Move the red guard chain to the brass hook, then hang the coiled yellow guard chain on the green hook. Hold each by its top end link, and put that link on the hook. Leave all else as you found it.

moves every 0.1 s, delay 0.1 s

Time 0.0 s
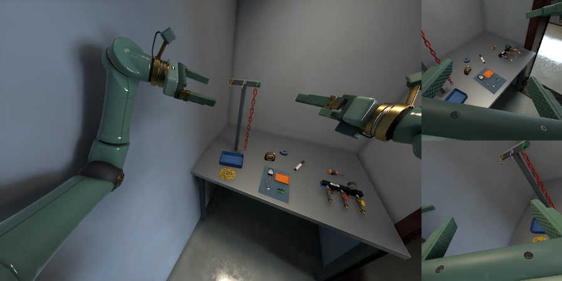C535 R568537344462513592585544529110e622581255 L501532359589538525515527405110e431573314

hold
R500500499
B502499499
L500499499 B505497497
B507495496
B509494495
B511493493
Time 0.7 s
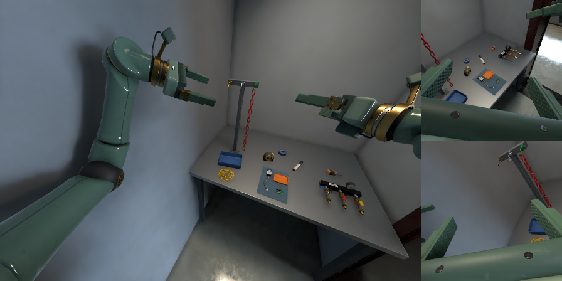C535 R568538344462513592585544529110e622581255 L501532359589538525515527405110e430573313

B513492492
B515490491
B517489490
B519488489
B521486488
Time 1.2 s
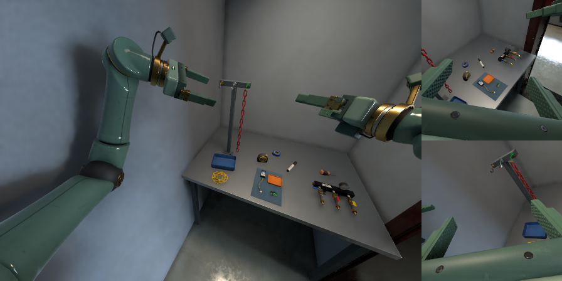C535 R568538344462513592585544529110e621581255 L501532359589538525515527405110e430573313

B523485486
B524485485
B525484485
B526483485
B527482484
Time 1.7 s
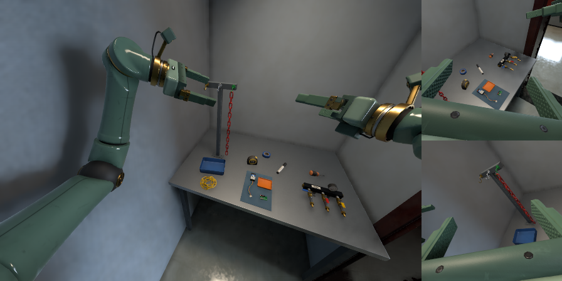C535 R568538344462513592585544529110e621581255 L501532359589538525515527405110e430573312

B528482483
B529481483
B530481483
B530481482
B530480482
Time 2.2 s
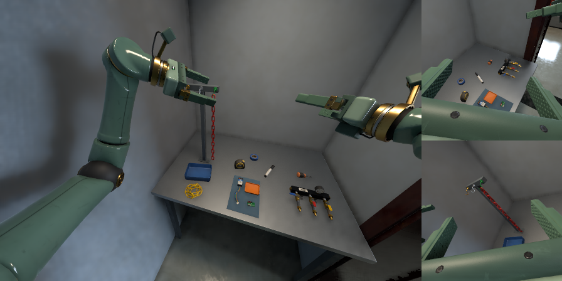C535 R568538344462513592585544529110e621581254 L501532359589538525515527405110e429573312

B530480482
B530480482
B529481482
B529481483
R499499499 B528482484
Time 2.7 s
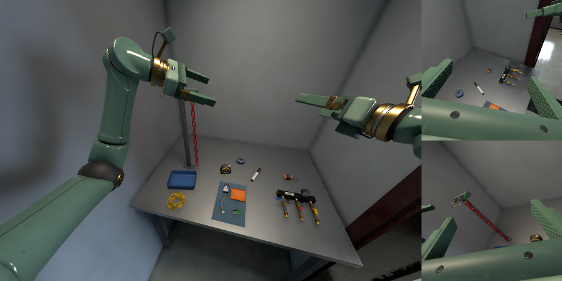C535 R568538344462513592585544529110e621581254 L501532359589538525515527405110e429573312

B527482484
B526483484
B526484485
B524484486
B522485487
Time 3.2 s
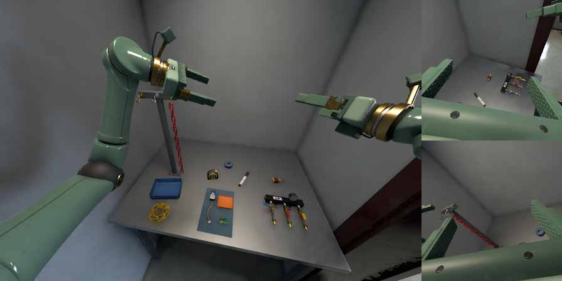C535 R568537344462513592585544529110e621581255 L501532359589538525515527405110e429573312

B521487487
B520488488
B517488490
B515490491
B514491492
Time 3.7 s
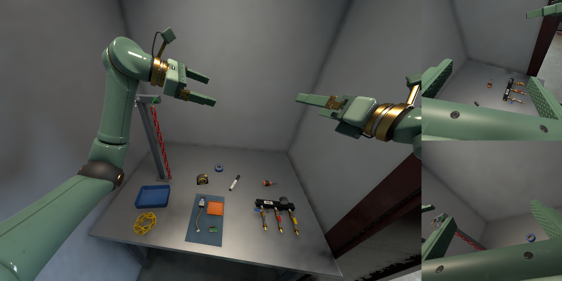C535 R568538344462513592585544529110e621581254 L501532359589538525515527405110e430573313

B512493493
B509494495
B507496496
B505497497
hold
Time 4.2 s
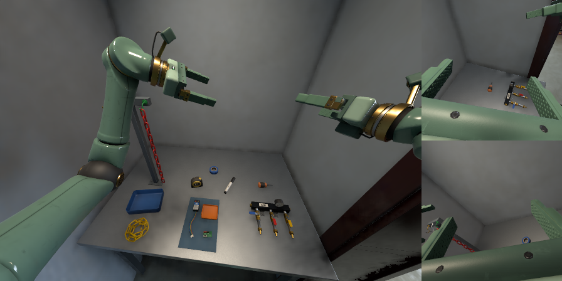C535 R568538344462513592585544529110e622581255 L501532359589538525515527405110e430573314

hold
hold
L495501500499498501497
L490504503498494501488
L480507506496489502500
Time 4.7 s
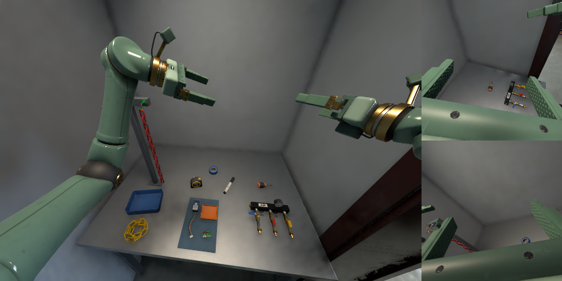C535 R568537344462513592585544529110e622581255 L500532359588539526517526405098e430573314

L470510508494485503487
L458513510493481504500e464500491
L449515511492477504488e455498487
L443516511492475503500e451497482
L442517511493475502487e453497479
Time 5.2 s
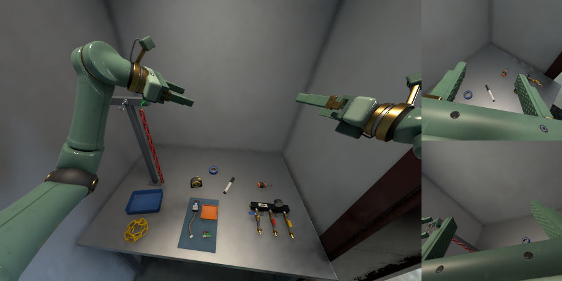C535 R568537344462513592585544529110e622581255 L480539364573548549547517413073e416573310

L442516511494476501500e456496476
L443516511495476500490e461497475
L443517511496475499500e464497474
L443518512497474498500e467497473
L445518515498473497500e471494474
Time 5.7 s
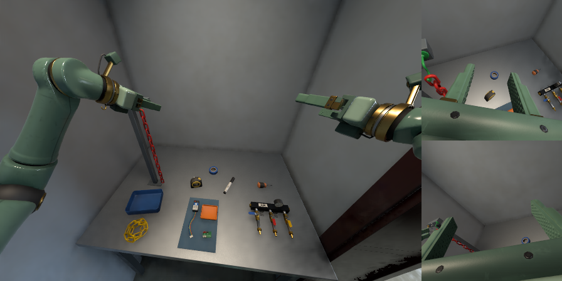C535 R568538344462513592585544529110e622581255 L452547370548553570578510438050e393572297

L450518517499473496500e476491478
L462517519499475496500e483489486
L475515519500478496500e492491495
L487510515501484496500e498495500
L495507510501490497500e501498502
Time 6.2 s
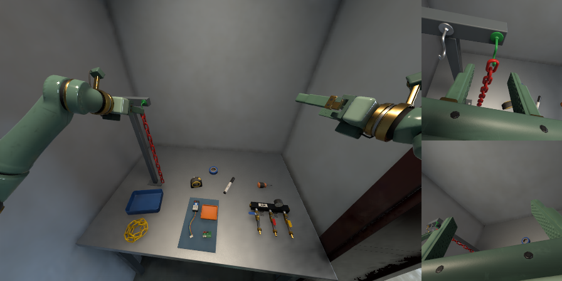C535 R568537344462513592585544529110e622581255 L429557381514552584598501483050e382568288

hold
L500500501
hold
hold
L504503502
L507507504500500500492e502500503
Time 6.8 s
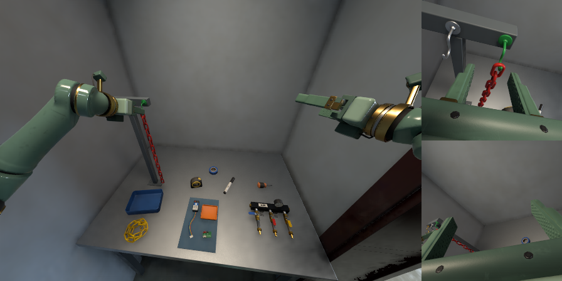C535 R568538344462513592585544529110e622581255 L428558383510552585599500488050e383568289

L507510509
L506511513500501501494
L504510512e506501506
L502506509
L501503504
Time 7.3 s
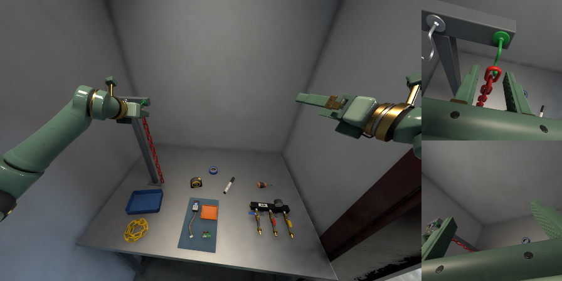C535 R568537344462513592585544529110e622581255 L431563388510552585599500488036e385569291

L500501501
hold
L500499500500500500464
hold
hold
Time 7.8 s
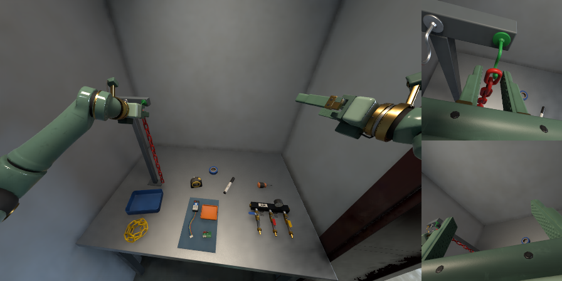C535 R568537344462513592585544529110e622581255 L431564389510552585599500488028e386569292

hold
hold
hold
hold
hold
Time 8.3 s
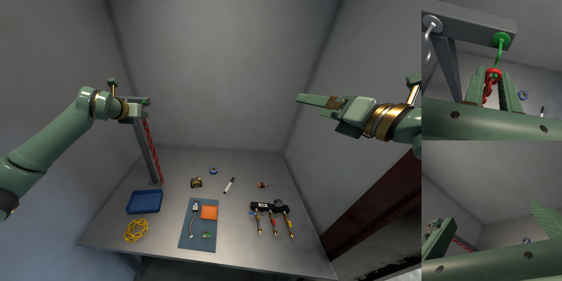C535 R568537344462513592585544529110e622581255 L431564389510552585599500488020e386569292

L500495499
L499491498
L499489494
L499489490501500499500
L498493484
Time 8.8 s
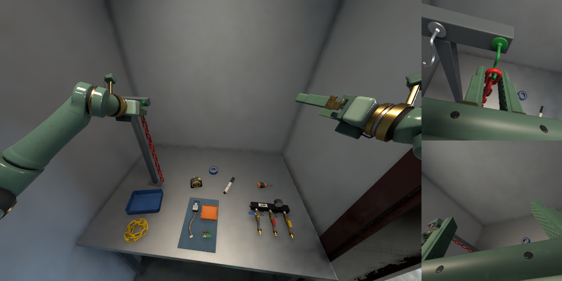C535 R568538344462513592585544529110e622581255 L431560387510552585599500488020e385567292

L497498479500500500500
L494499476
L488499476
L477500485
L468500496
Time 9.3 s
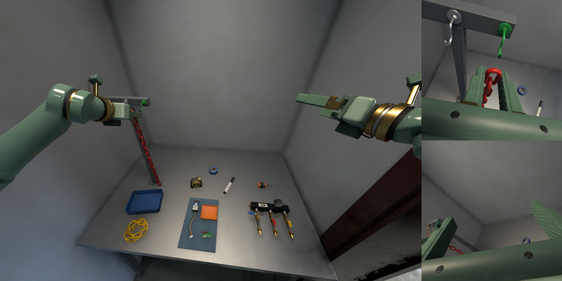C535 R568538344462513592585544529110e622581255 L427559377510551585599500488020e378565284

L463500502
L462500504
L462499504
L463499504500499500500
L463499504
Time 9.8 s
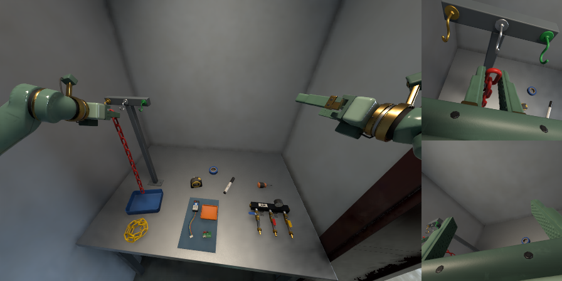C535 R568538344462513592585544529110e622581255 L410560378511552585599500487020e371561274

L463499505
L466500508
L472500511
L484500513
L496499512
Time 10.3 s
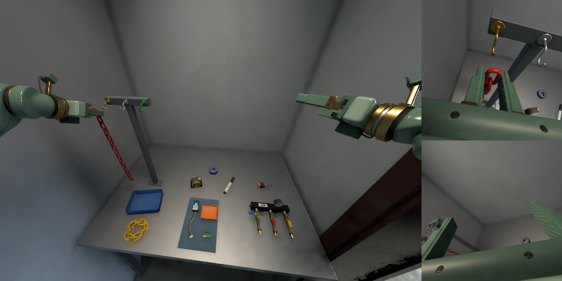C535 R568537344462513592585544529110e622581255 L391560383511552585599500488020e369558270

L501499507
hold
hold
hold
hold
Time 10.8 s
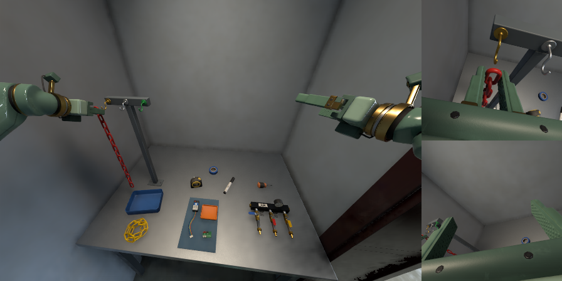C535 R568537344462513592585544529110e622581255 L391559385510552585599500488020e371560274

hold
hold
hold
L501500503
L502500508
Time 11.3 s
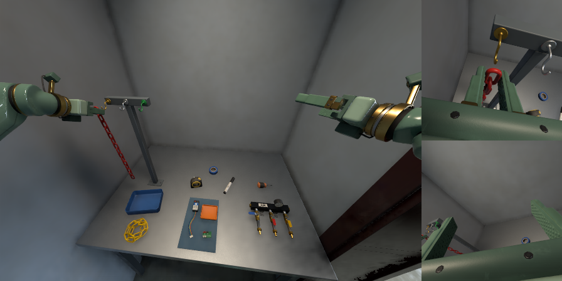C535 R568537344462513592585544529110e622581255 L391559386510552585599500488020e371560274

L503500511
L503500512
L502500512
L501501510
L501504507
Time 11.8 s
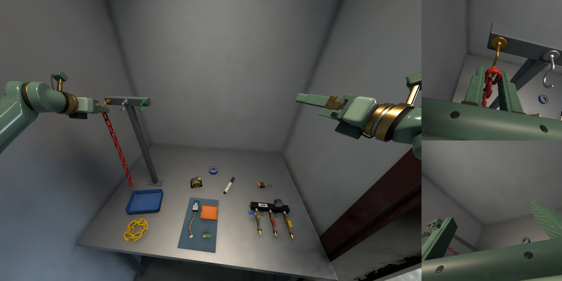C535 R568537344462513592585544529110e622581255 L392560392511552585599500488020e374562280

L501507504
L501508502
L500507501
L500504500
hold
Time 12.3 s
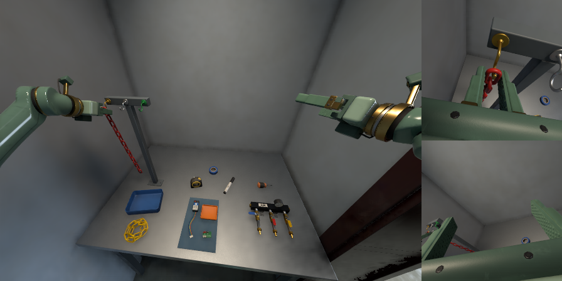C535 R568537344462513592585544529110e622581255 L392564394510552585599500488020e376564281

hold
hold
hold
hold
L500499499
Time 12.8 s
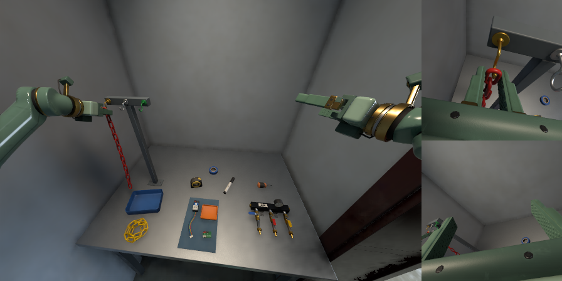C535 R568537344462513592585544529110e622581255 L392564394510552585599500488020e376564281

hold
hold
hold
hold
hold
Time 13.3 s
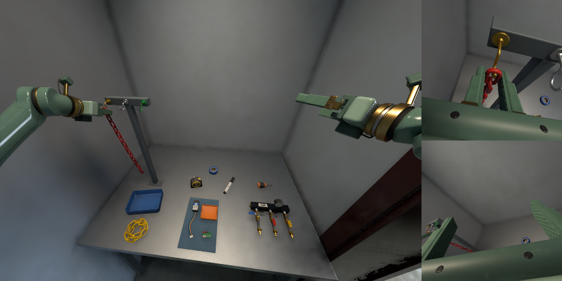C535 R568537344462513592585544529110e622581255 L392564394510552585599500488020e376564281

hold
hold
hold
hold
hold
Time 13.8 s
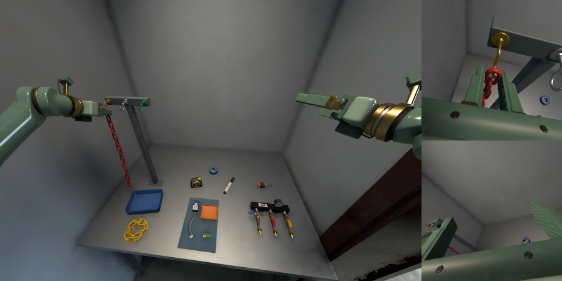C535 R568537344462513592585544529110e622581255 L392564394510552585599500488020e376564281

hold
hold
hold
hold
hold
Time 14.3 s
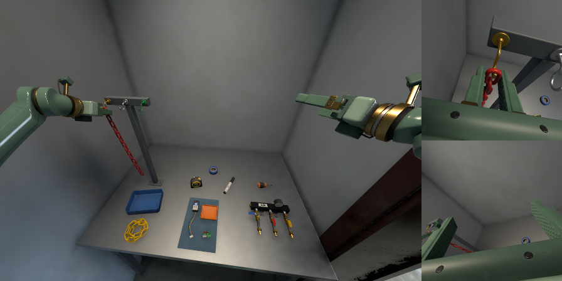C535 R568537344462513592585544529110e622581255 L392564394510552585599500488020e376564281

hold
L500499500500500500525
hold
hold
hold
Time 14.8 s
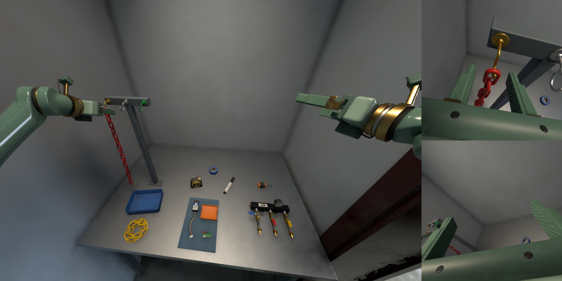C535 R568537344462513592585544529110e622581255 L392563394510552585599500488045e376564281

L499500497
L499500492
L498499485
L497499476
L497500470501503499500
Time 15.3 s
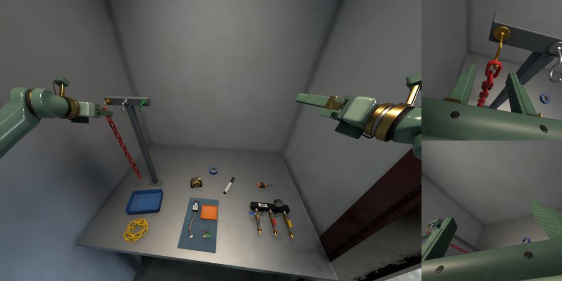C535 R568538344462513592585544529110e622581255 L392563390510552585599500488045e374563278

L500501470501507497500
L505502474501510496500e486480469
L511504479501512496500e491487476
L515507481500513496500e496504483
L517511481500513495500e500521488
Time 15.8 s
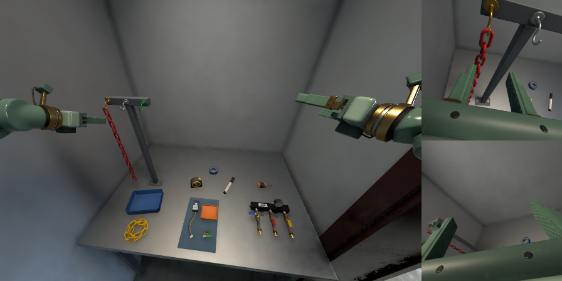C535 R568537344462513592585544529110e622581255 L394565376525549583596495473045e366554262

L520517479500514495500
L526525475500515496500
L530533472499516497500
L529539472498516497500
L527543472498516498500
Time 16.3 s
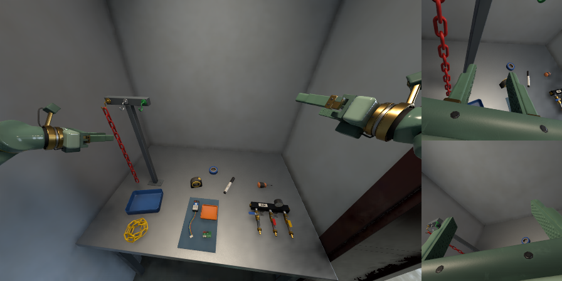C535 R568537344462513592585544529110e622581255 L407577363550547573585489449045e367569255

L523545472499514499500
L519547473499513499500
L516548474498512500500
L512549474498511501500
L509550474498511502500
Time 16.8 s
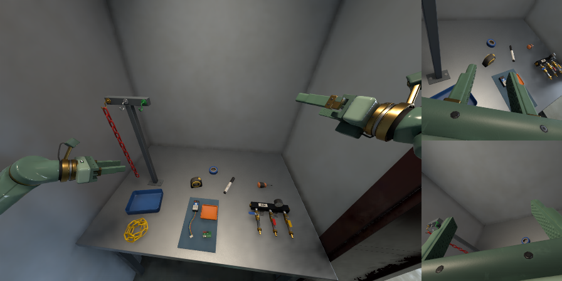C535 R568537344462513592585544529110e622581255 L417602349566548557571486430045e372582247

L506550475499510503500
L504551475499510503500
L502551475499509503500
L499551477499509504500
L497552477499509505500
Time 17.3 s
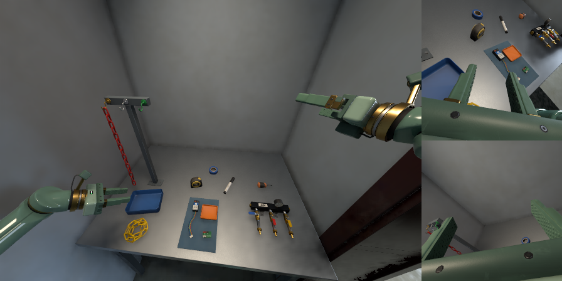C535 R568537344462513592585544529110e622581255 L419626337573552546559488420045e376589240

L496552478500509505500
L495551479500509506500
L494551481501510507500e510513506
L494550483501510507500
L495544488502508507500
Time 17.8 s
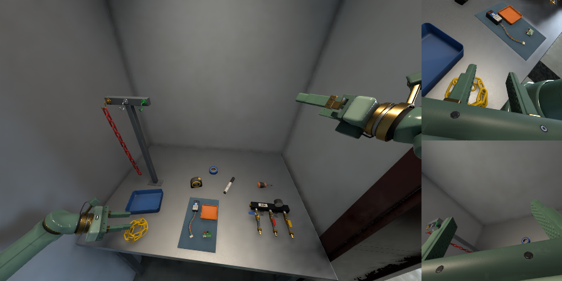C535 R568537344462513592585544529110e622581255 L417657325574559532543494410045e380595241

L495534492502507507500
L497523495501505505500
L499513498501503503500
L500505499
hold
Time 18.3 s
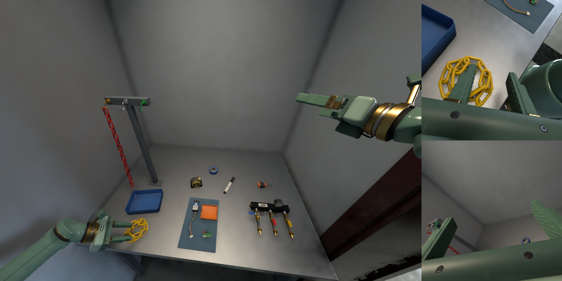C535 R568537344462513592585544529110e622581255 L415671322572564527535500406045e384599245

hold
hold
hold
hold
L500500500500500500496
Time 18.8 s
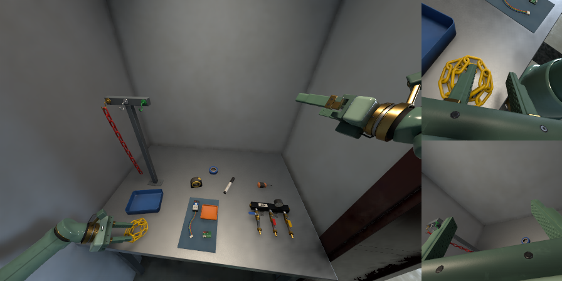C535 R568537344462513592585544529110e622581255 L415671322572564527535500406045e384599245

L502504501500501500500
L504509503500502500493
L506514505500503501500
L508518506500503501500
L506518505
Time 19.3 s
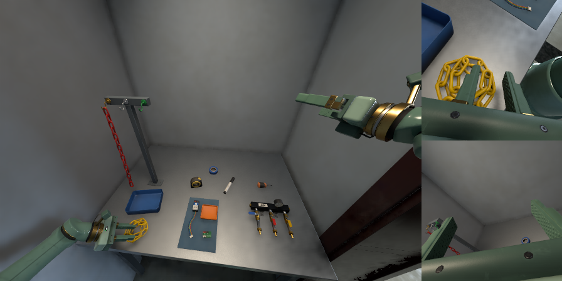C535 R568537344462513592585544529110e622581255 L417675324573564525532501405034e386601248

L503516502499501500500
L500513500
L500510500
L500505500
hold
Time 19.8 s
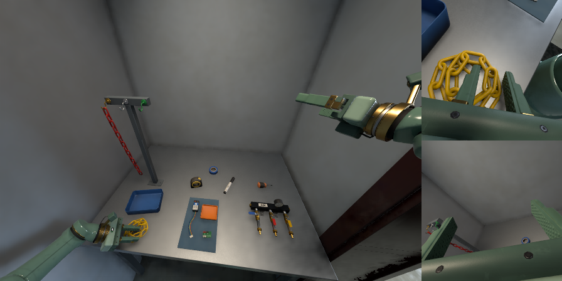C535 R568537344462513592585544529110e622581255 L419683325573564523530500405034e391605255

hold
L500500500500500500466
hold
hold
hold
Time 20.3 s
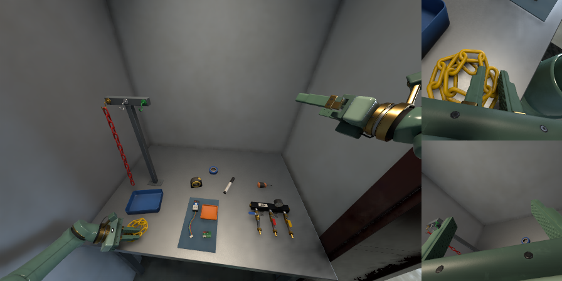C535 R568537344462513592585544529110e622581255 L419683325573564523530500405020e391605255

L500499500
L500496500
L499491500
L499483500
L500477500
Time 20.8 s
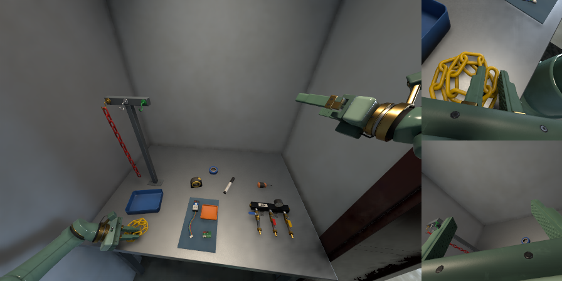C535 R568537344462513592585544529110e622581255 L418680325573565523530500405020e390604254

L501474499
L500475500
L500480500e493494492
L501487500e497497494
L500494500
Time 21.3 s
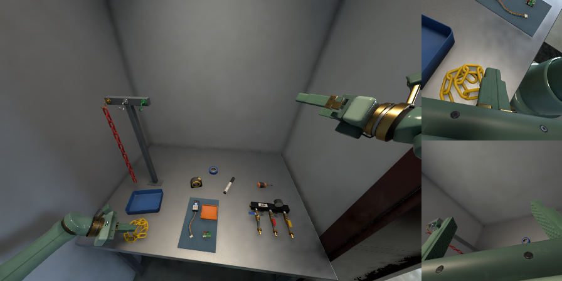C535 R568537344462513592585544529110e622581255 L419669325573565523530500405000e384599249

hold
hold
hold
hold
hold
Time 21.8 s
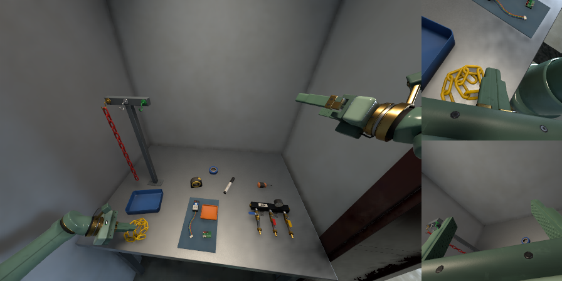C535 R568537344462513592585544529110e622581255 L419668325573564523530500405000e384599248

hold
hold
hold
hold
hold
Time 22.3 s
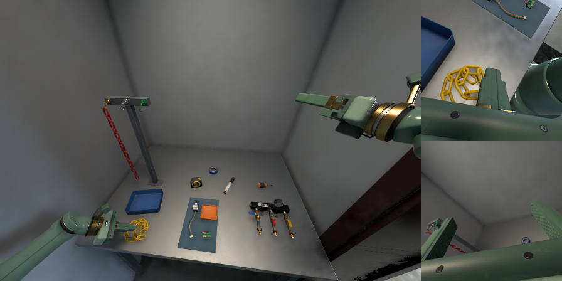C535 R568537344462513592585544529110e622581255 L419668325573564523530500405000e384599248

hold
hold
L500500499500500500540
L501501498500501500540
L503503497500503500536
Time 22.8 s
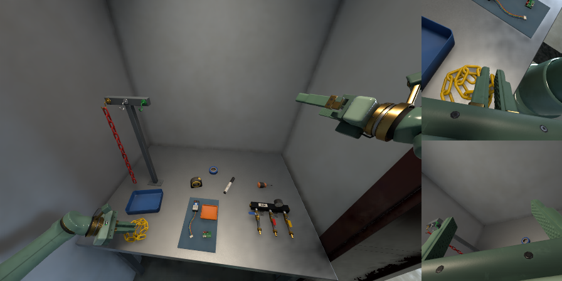C535 R568537344462513592585544529110e622581255 L419668325573564523530500405024e384599248

L505507496500506500500
L506509494500507500500
L505508494500506500500
L504505495500504500500
L502502498
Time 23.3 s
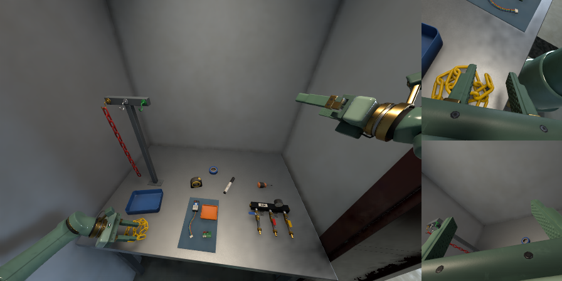C535 R568537344462513592585544529110e622581255 L421672322575564516521500402045e385600251

hold
hold
hold
hold
hold
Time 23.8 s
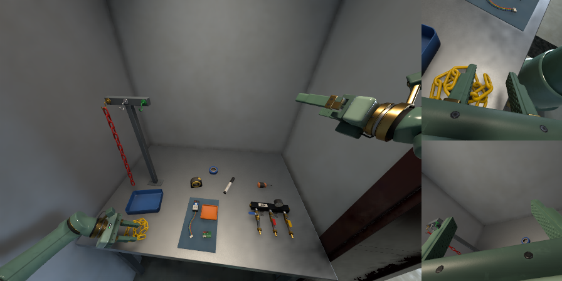C535 R568537344462513592585544529110e622581255 L421672322575564515520500402045e385600251

hold
hold
hold
hold
hold
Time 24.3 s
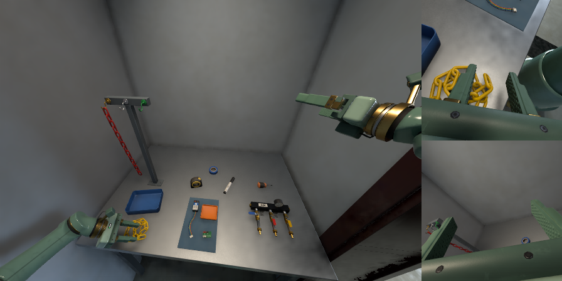C535 R568537344462513592585544529110e622581255 L421672322575564515520500402045e385600251

hold
hold
hold
hold
L501502500499499503500
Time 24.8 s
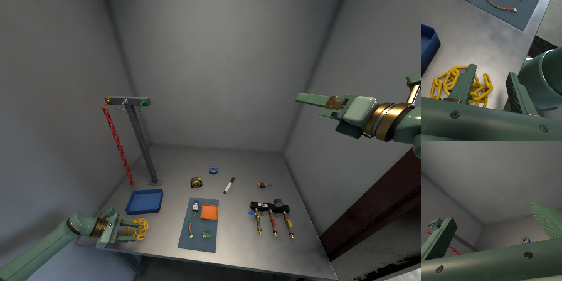C535 R568537344462513592585544529110e622581255 L421672322575564515520500402045e385600251

L501503501498497506495
L502504502496494510500
L502505502494492512494
L503506502494491513500
L503506503494491514497
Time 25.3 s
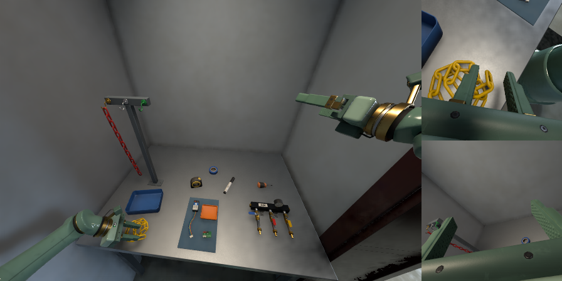C535 R568537344462513592585544529110e622581255 L422674323565575516527497404038e384599250

L503505503494492514500
L503505503494492514497
L503505502494491514500
L503505501494491513500
L502504501495493510500
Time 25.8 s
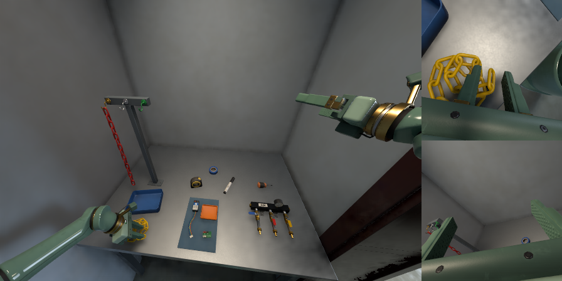C535 R568537344462513592585544529110e622581255 L424678324538591515545496411032e383598252

L501502501497495508500
L500501500
hold
L500500500499500500500
hold
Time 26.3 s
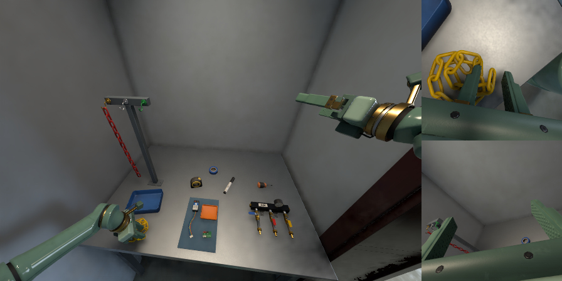C535 R568537344462513592585544529110e622581255 L424679324528595514551497414032e384598255

hold
L499502499500500500482
L498505498
L498508498
L498508498500501501500
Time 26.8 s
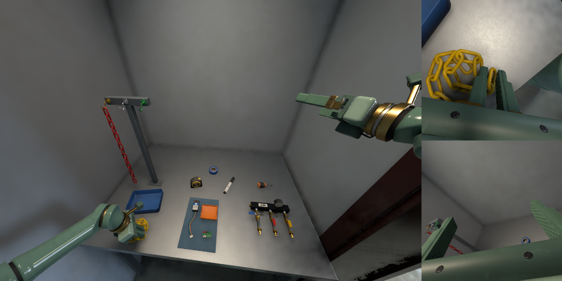C535 R568537344462513592585544529110e622581255 L424680324528595513551497414014e385599255

L499507499
L500506499
L500504500
L500501500
hold
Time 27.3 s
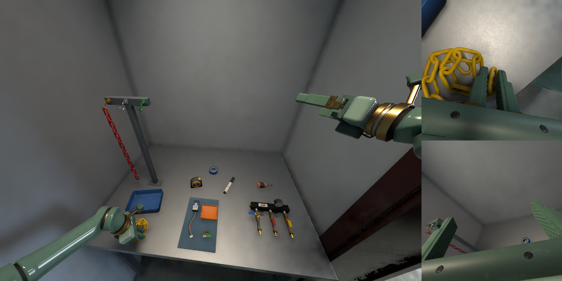C535 R568537344462513592585544529110e622581255 L423684324528595513550497413014e386600255

L500499500500500500486
hold
hold
hold
hold
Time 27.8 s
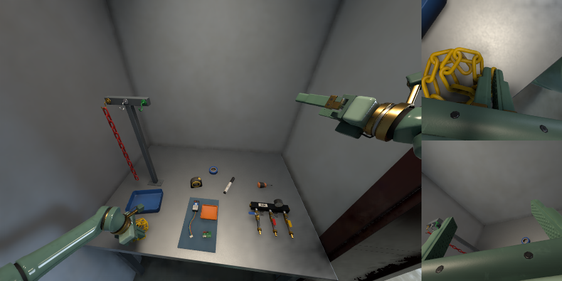C535 R568537344462513592585544529110e622581255 L423683324528595513550497413005e386600255

L500496500
L500491500
L500483499e494495496
L500478499e491492496
L500475499
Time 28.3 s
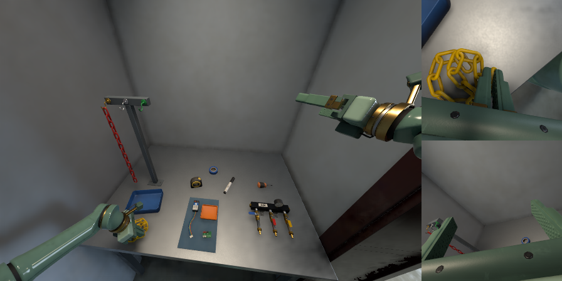C535 R568537344462513592585544529110e622581255 L423679324528595513550497413005e385599254

L500475500
L500481501
L500488500
L500494500
hold
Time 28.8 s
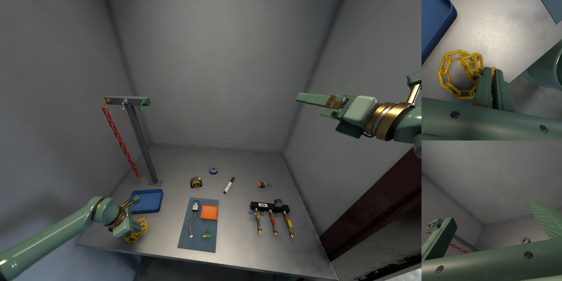C535 R568537344462513592585544529110e622581255 L423668324527595513550497413005e380593254

hold
hold
hold
hold
hold
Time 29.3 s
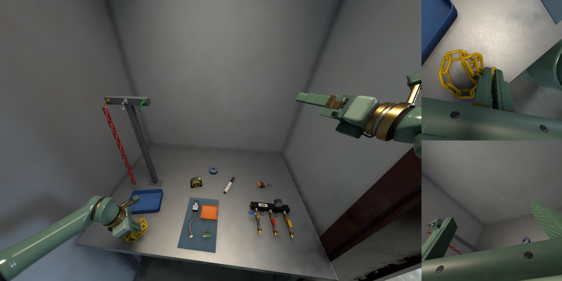C535 R568537344462513592585544529110e622581255 L423668324528595513550497413005e380593254

hold
hold
hold
hold
L500495500500499499500
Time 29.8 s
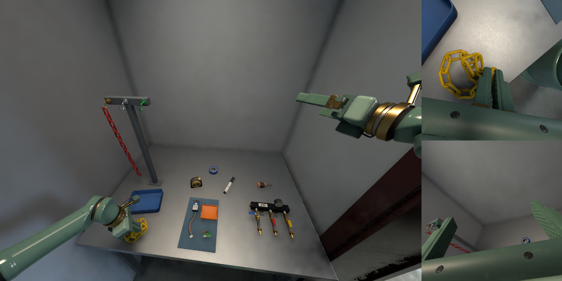C535 R568537344462513592585544529110e622581255 L423668324528595513550497413005e380593254

L501489501
L501479502501498497500
L501470504502497495500
L502460504502496493500
L503452505502495491500e488482492
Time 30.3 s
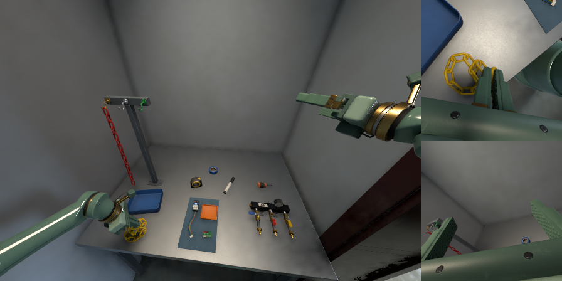C535 R568537344462513592585544529110e622581255 L424658325532593516553496415005e376589253

L503446506503494488500e489482489
L503444507504494486500e490484488
L503443507505493486500e492488486
L503444507504492485500
L503443508504492484500
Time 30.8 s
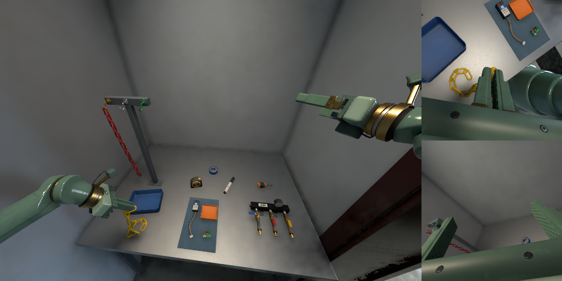C535 R568537344462513592585544529110e622581255 L425629328549583527561489422005e371580248

L503443509505491483500
L503444509505491483500
L502445509505491484500
L502446510505491484500e508515498
L501447511506491483500
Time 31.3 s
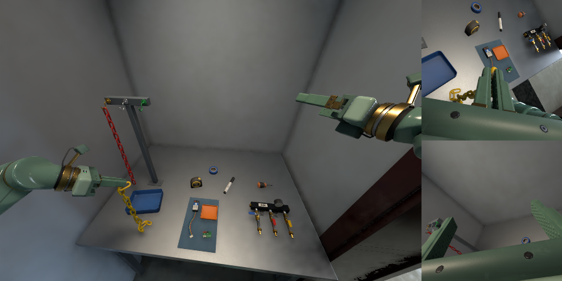C535 R568537344462513592585544529110e622581255 L427600333565564542568476431005e371582242

L501448512506491483500
L500449513505491483500
L500451516505492483500
L499453519506491483500
L499456522506491483500
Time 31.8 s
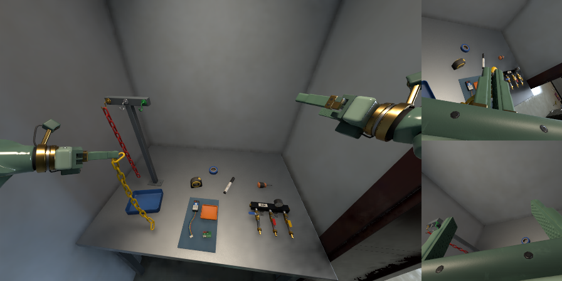C535 R568537344462513592585544529110e622581255 L427573340573538557569461439005e375588246

L499460526505491483500
L500467532505491483500
L500474538506491484500
L500483541506490484500
L500490541505490484500e525519527
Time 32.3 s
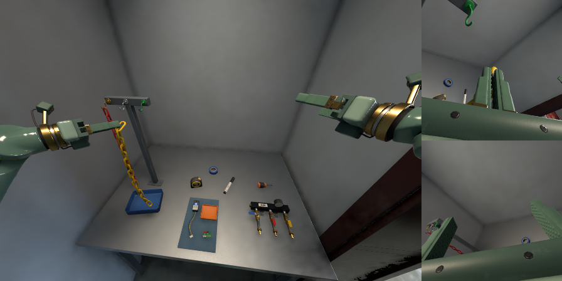C535 R568537344462513592585544529110e622581255 L427555356570511571564447445005e380592258

L501495537504491486500
L502498531504493488500
L501500522503495492500
L501501513502497495500
L501500506501498497500
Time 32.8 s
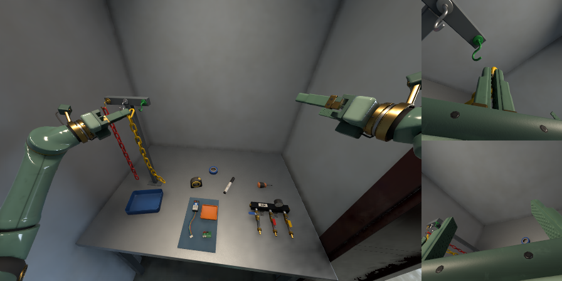C535 R568537344462513592585544529110e622581255 L427553372561492579558437449005e391599270

L500500501500499499500
hold
hold
L500500500
hold
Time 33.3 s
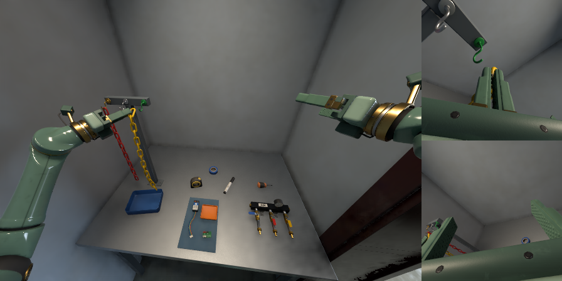C535 R568537344462513592585544529110e622581255 L428553373560491579558436449005e392600271

hold
L500500500
hold
hold
hold
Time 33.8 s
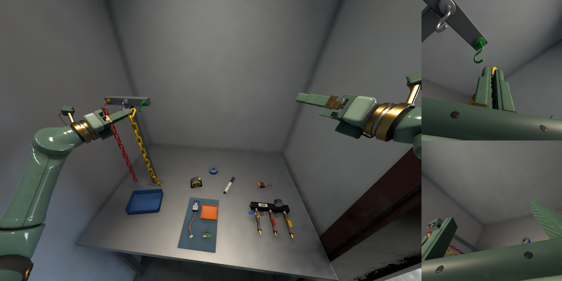C535 R568537344462513592585544529110e622581255 L428554374560491579558436449005e393600271

hold
hold
hold
hold
hold
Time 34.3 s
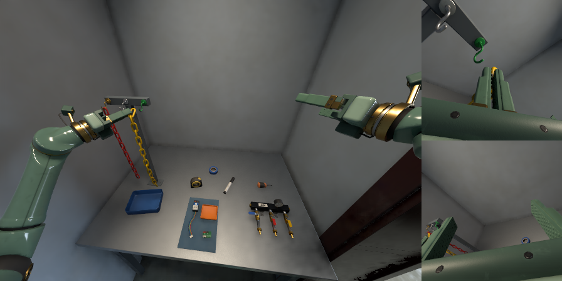C535 R568537344462513592585544529110e622581255 L428554374560491579558436449005e393600271

hold
hold
hold
hold
hold
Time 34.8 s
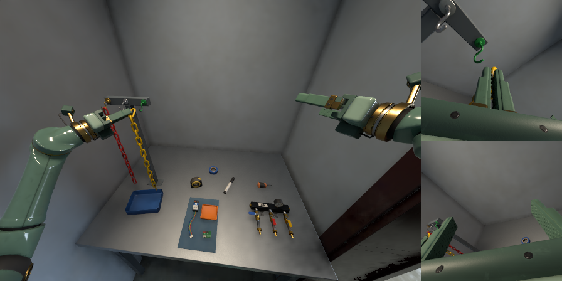C535 R568537344462513592585544529110e622581255 L428554374560491579558436449005e393600271

hold
hold
hold
hold
hold
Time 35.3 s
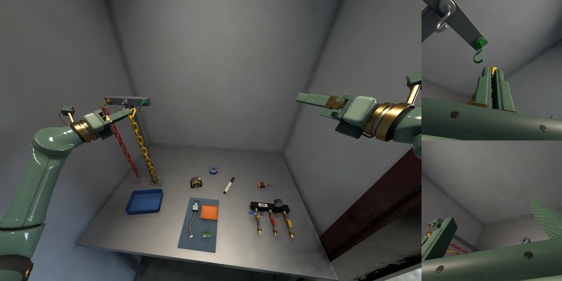C535 R568537344462513592585544529110e622581255 L428554374560491579558436449005e393600271

hold
hold
hold
hold
hold
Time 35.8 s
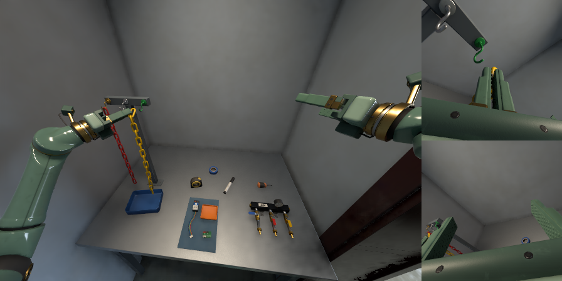C535 R568537344462513592585544529110e622581255 L428554374560491579558436449005e393600271

hold
hold
hold
hold
hold
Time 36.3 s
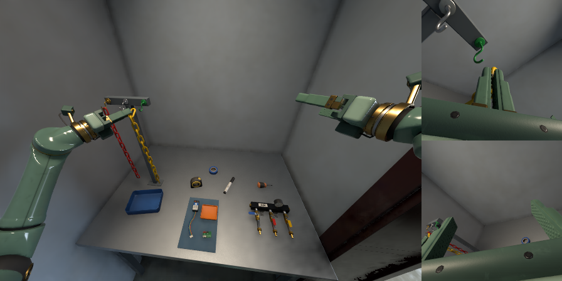C535 R568537344462513592585544529110e622581255 L428554374560491579558436449005e393600271

hold
hold
hold
hold
hold
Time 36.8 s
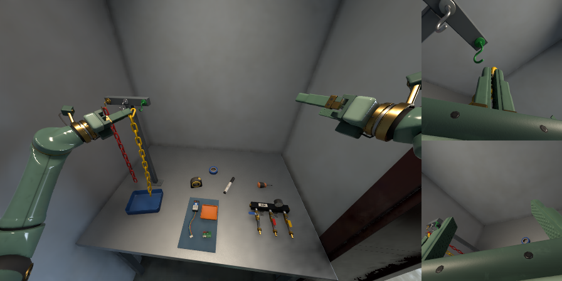C535 R568537344462513592585544529110e622581255 L428554374560491579558436449005e393600271

hold
hold
hold
hold
hold
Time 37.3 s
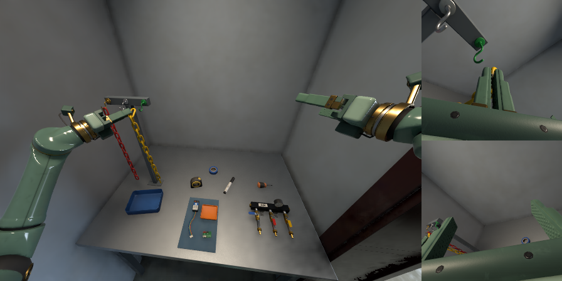C535 R568537344462513592585544529110e622581255 L428554374560491579558436449005e393600271

hold
hold
hold
hold
hold
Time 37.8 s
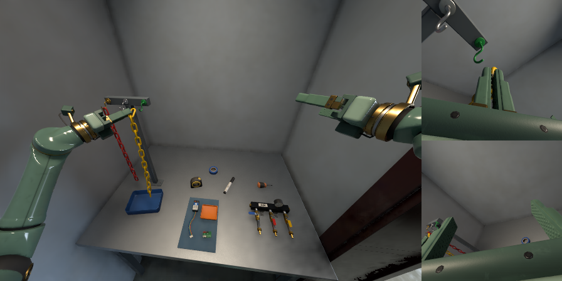C535 R568537344462513592585544529110e622581255 L428554374560491579558436449005e393600271

hold
hold
hold
hold
hold
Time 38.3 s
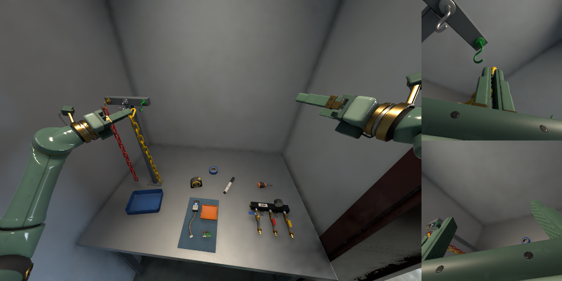C535 R568537344462513592585544529110e622581255 L428554374560491579558436449005e393600271

hold
hold
hold
hold
hold
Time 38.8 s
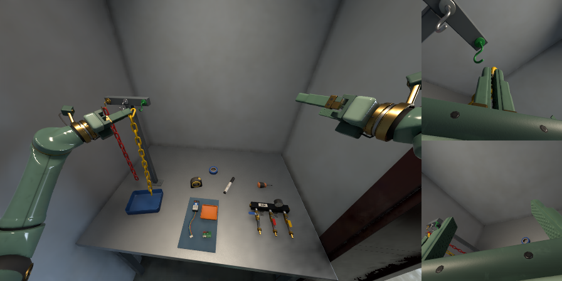C535 R568537344462513592585544529110e622581255 L428554374560491579558436449005e393600271

hold
hold
hold
hold
hold
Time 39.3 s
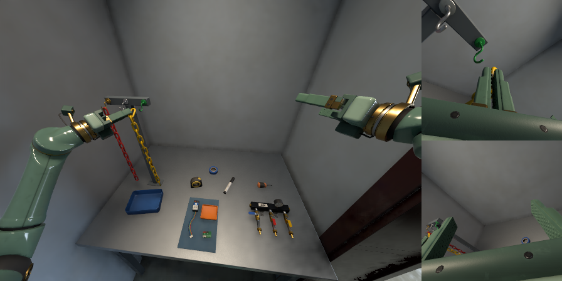C535 R568537344462513592585544529110e622581255 L428554374560491579558436449005e393600271

hold
hold
hold
hold
hold
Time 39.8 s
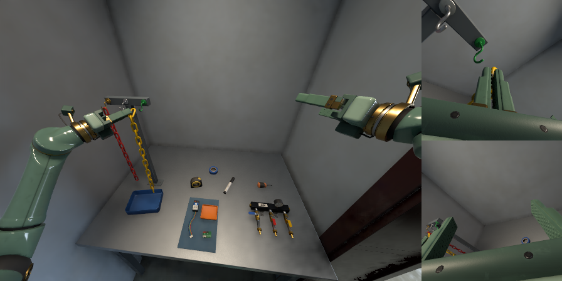C535 R568537344462513592585544529110e622581255 L428554374560491579558436449005e393600271

hold
L500499500
L500499504
L500499509
L501499514
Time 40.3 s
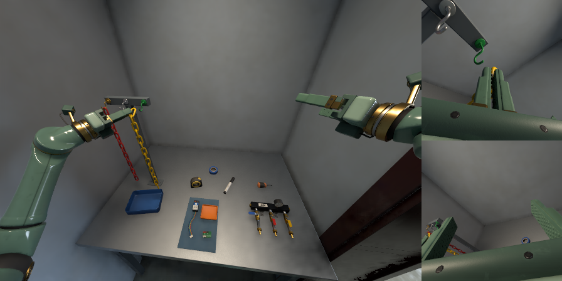C535 R568537344462513592585544529110e622581255 L428553375560491579558436449005e393600271

L501500516
L501502515
L501505512
L501508509
L501509506
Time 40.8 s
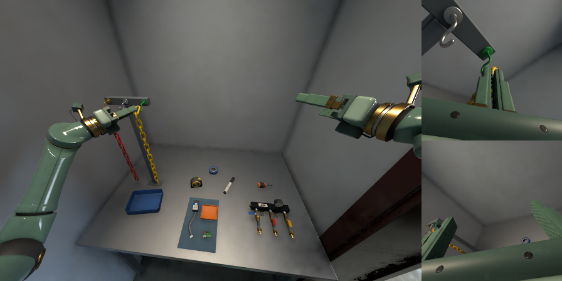C535 R568537344462513592585544529110e622581255 L428555382560491579557436449005e395598277

L500508504
L500507502
L500504501
hold
hold
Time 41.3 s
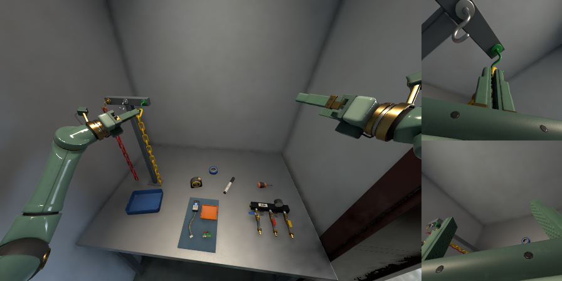C535 R568537344462513592585544529110e622581255 L428558384560491579558436449005e396599278

hold
hold
hold
L500499499
hold
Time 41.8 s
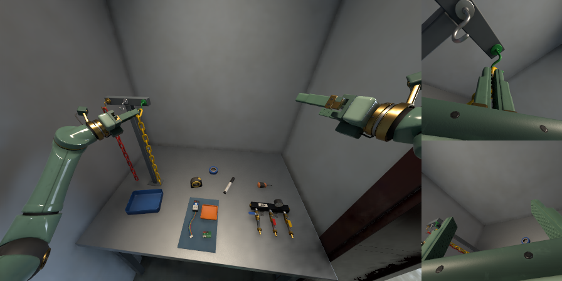C535 R568537344462513592585544529110e622581255 L429558384560491579558436449005e396599278

L500499499
hold
hold
L500500499500500500540
hold
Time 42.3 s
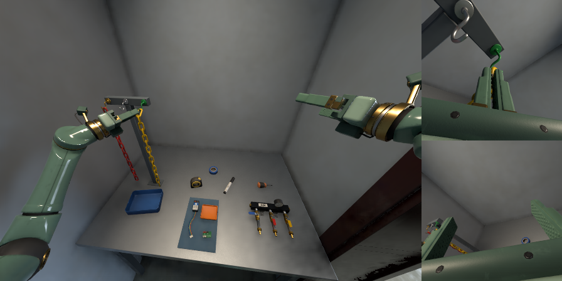C535 R568537344462513592585544529110e622581255 L429558384560491579558436449010e396599278

hold
L500499500
L498499498
L496500494
L491499488500500501500
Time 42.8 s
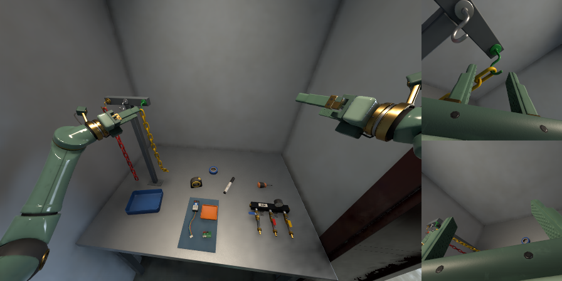C535 R568537344462513592585544529110e622581255 L428558383560491579558436449045e396599277

L486498481500500503503
L484497477500500507510
L486496478500500512500
L489494480500499515507e479486485
L491494482500499517500e479484487
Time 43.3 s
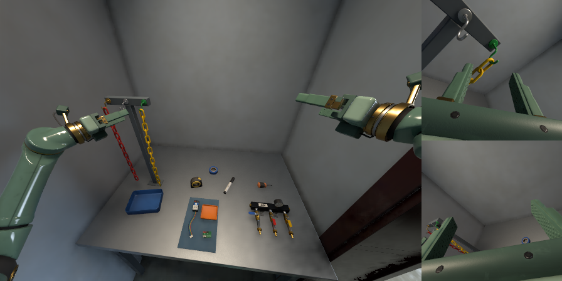C535 R568537344462513592585544529110e622581255 L421557374560499580566444450062e388597269

L491494484500500517508
L490494484500500517500
L490494484500500517508
L491495484499500517500
L492495486499500514500
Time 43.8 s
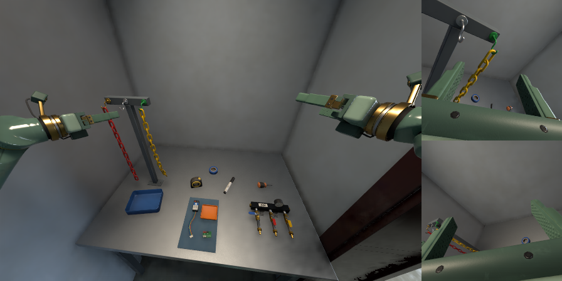C535 R568537344462513592585544529110e622581255 L416554365557517581581468450078e377587262

L495496490500500510500
L497498495500500506500
L499499498
L500499499500500501503
L500499500500500500500
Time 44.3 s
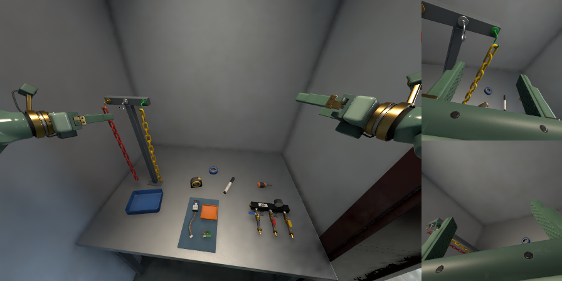C535 R568537344462513592585544529110e622581255 L414553361554525581584479451078e373581259

L500500500
hold
hold
hold
hold
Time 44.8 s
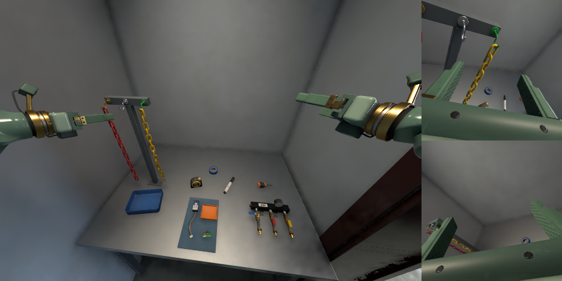C535 R568537344462513592585544529110e622581255 L414553361554525581584479451081e373581259

hold
hold
hold
hold
hold
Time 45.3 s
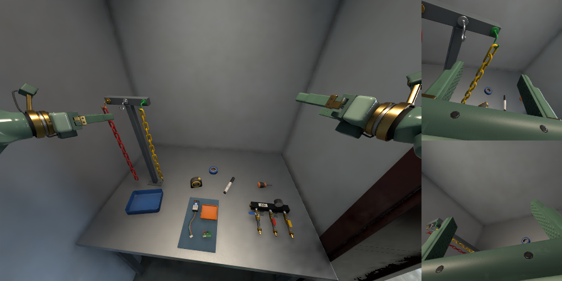C535 R568537344462513592585544529110e622581255 L414553361554525581584479451081e373581259

hold
hold
hold
hold
hold
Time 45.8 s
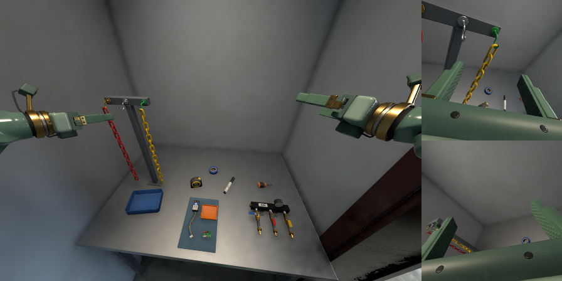C535 R568537344462513592585544529110e622581255 L414553361554525581584479451081e373581259

hold
hold
hold
hold
hold
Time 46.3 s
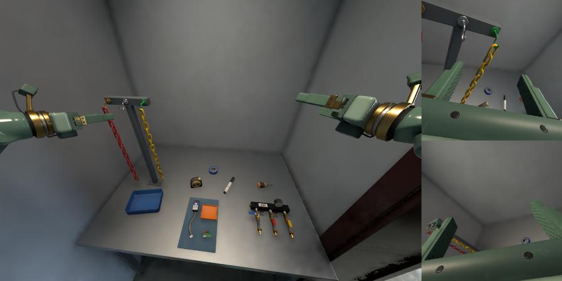C535 R568537344462513592585544529110e622581255 L414553361554525581584479451081e373581259

hold
hold
hold
hold
hold
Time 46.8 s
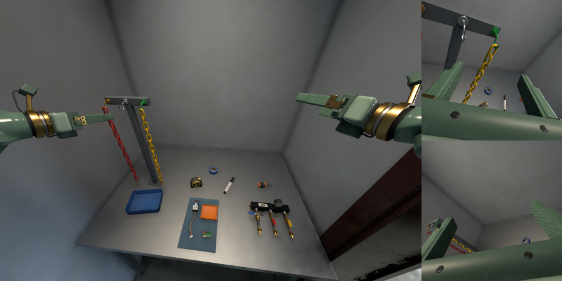C535 R568537344462513592585544529110e622581255 L414553361554525581584479451081e373581259

hold
hold
hold
hold
hold
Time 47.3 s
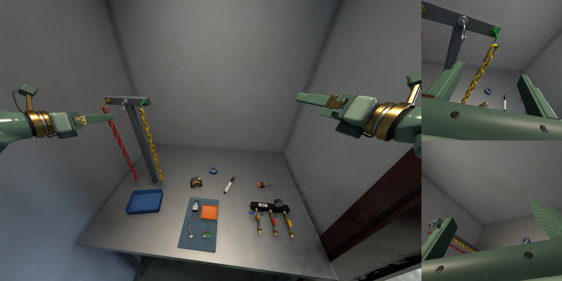C535 R568537344462513592585544529110e622581255 L414553361554525581584479451081e373581259

hold
hold
hold
hold
hold
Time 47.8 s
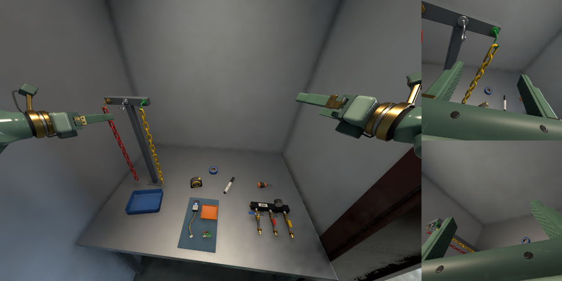C535 R568537344462513592585544529110e622581255 L414553361554525581584479451081e373581259

hold
hold
hold
hold
hold
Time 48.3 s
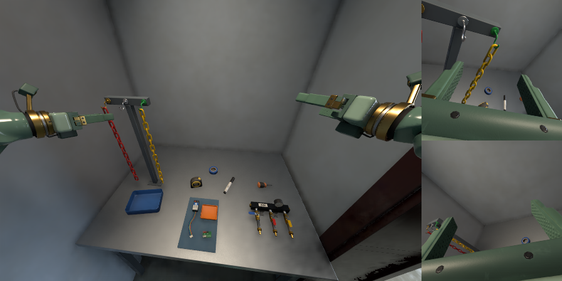C535 R568537344462513592585544529110e622581255 L414553361554525581584479451081e373581259

done
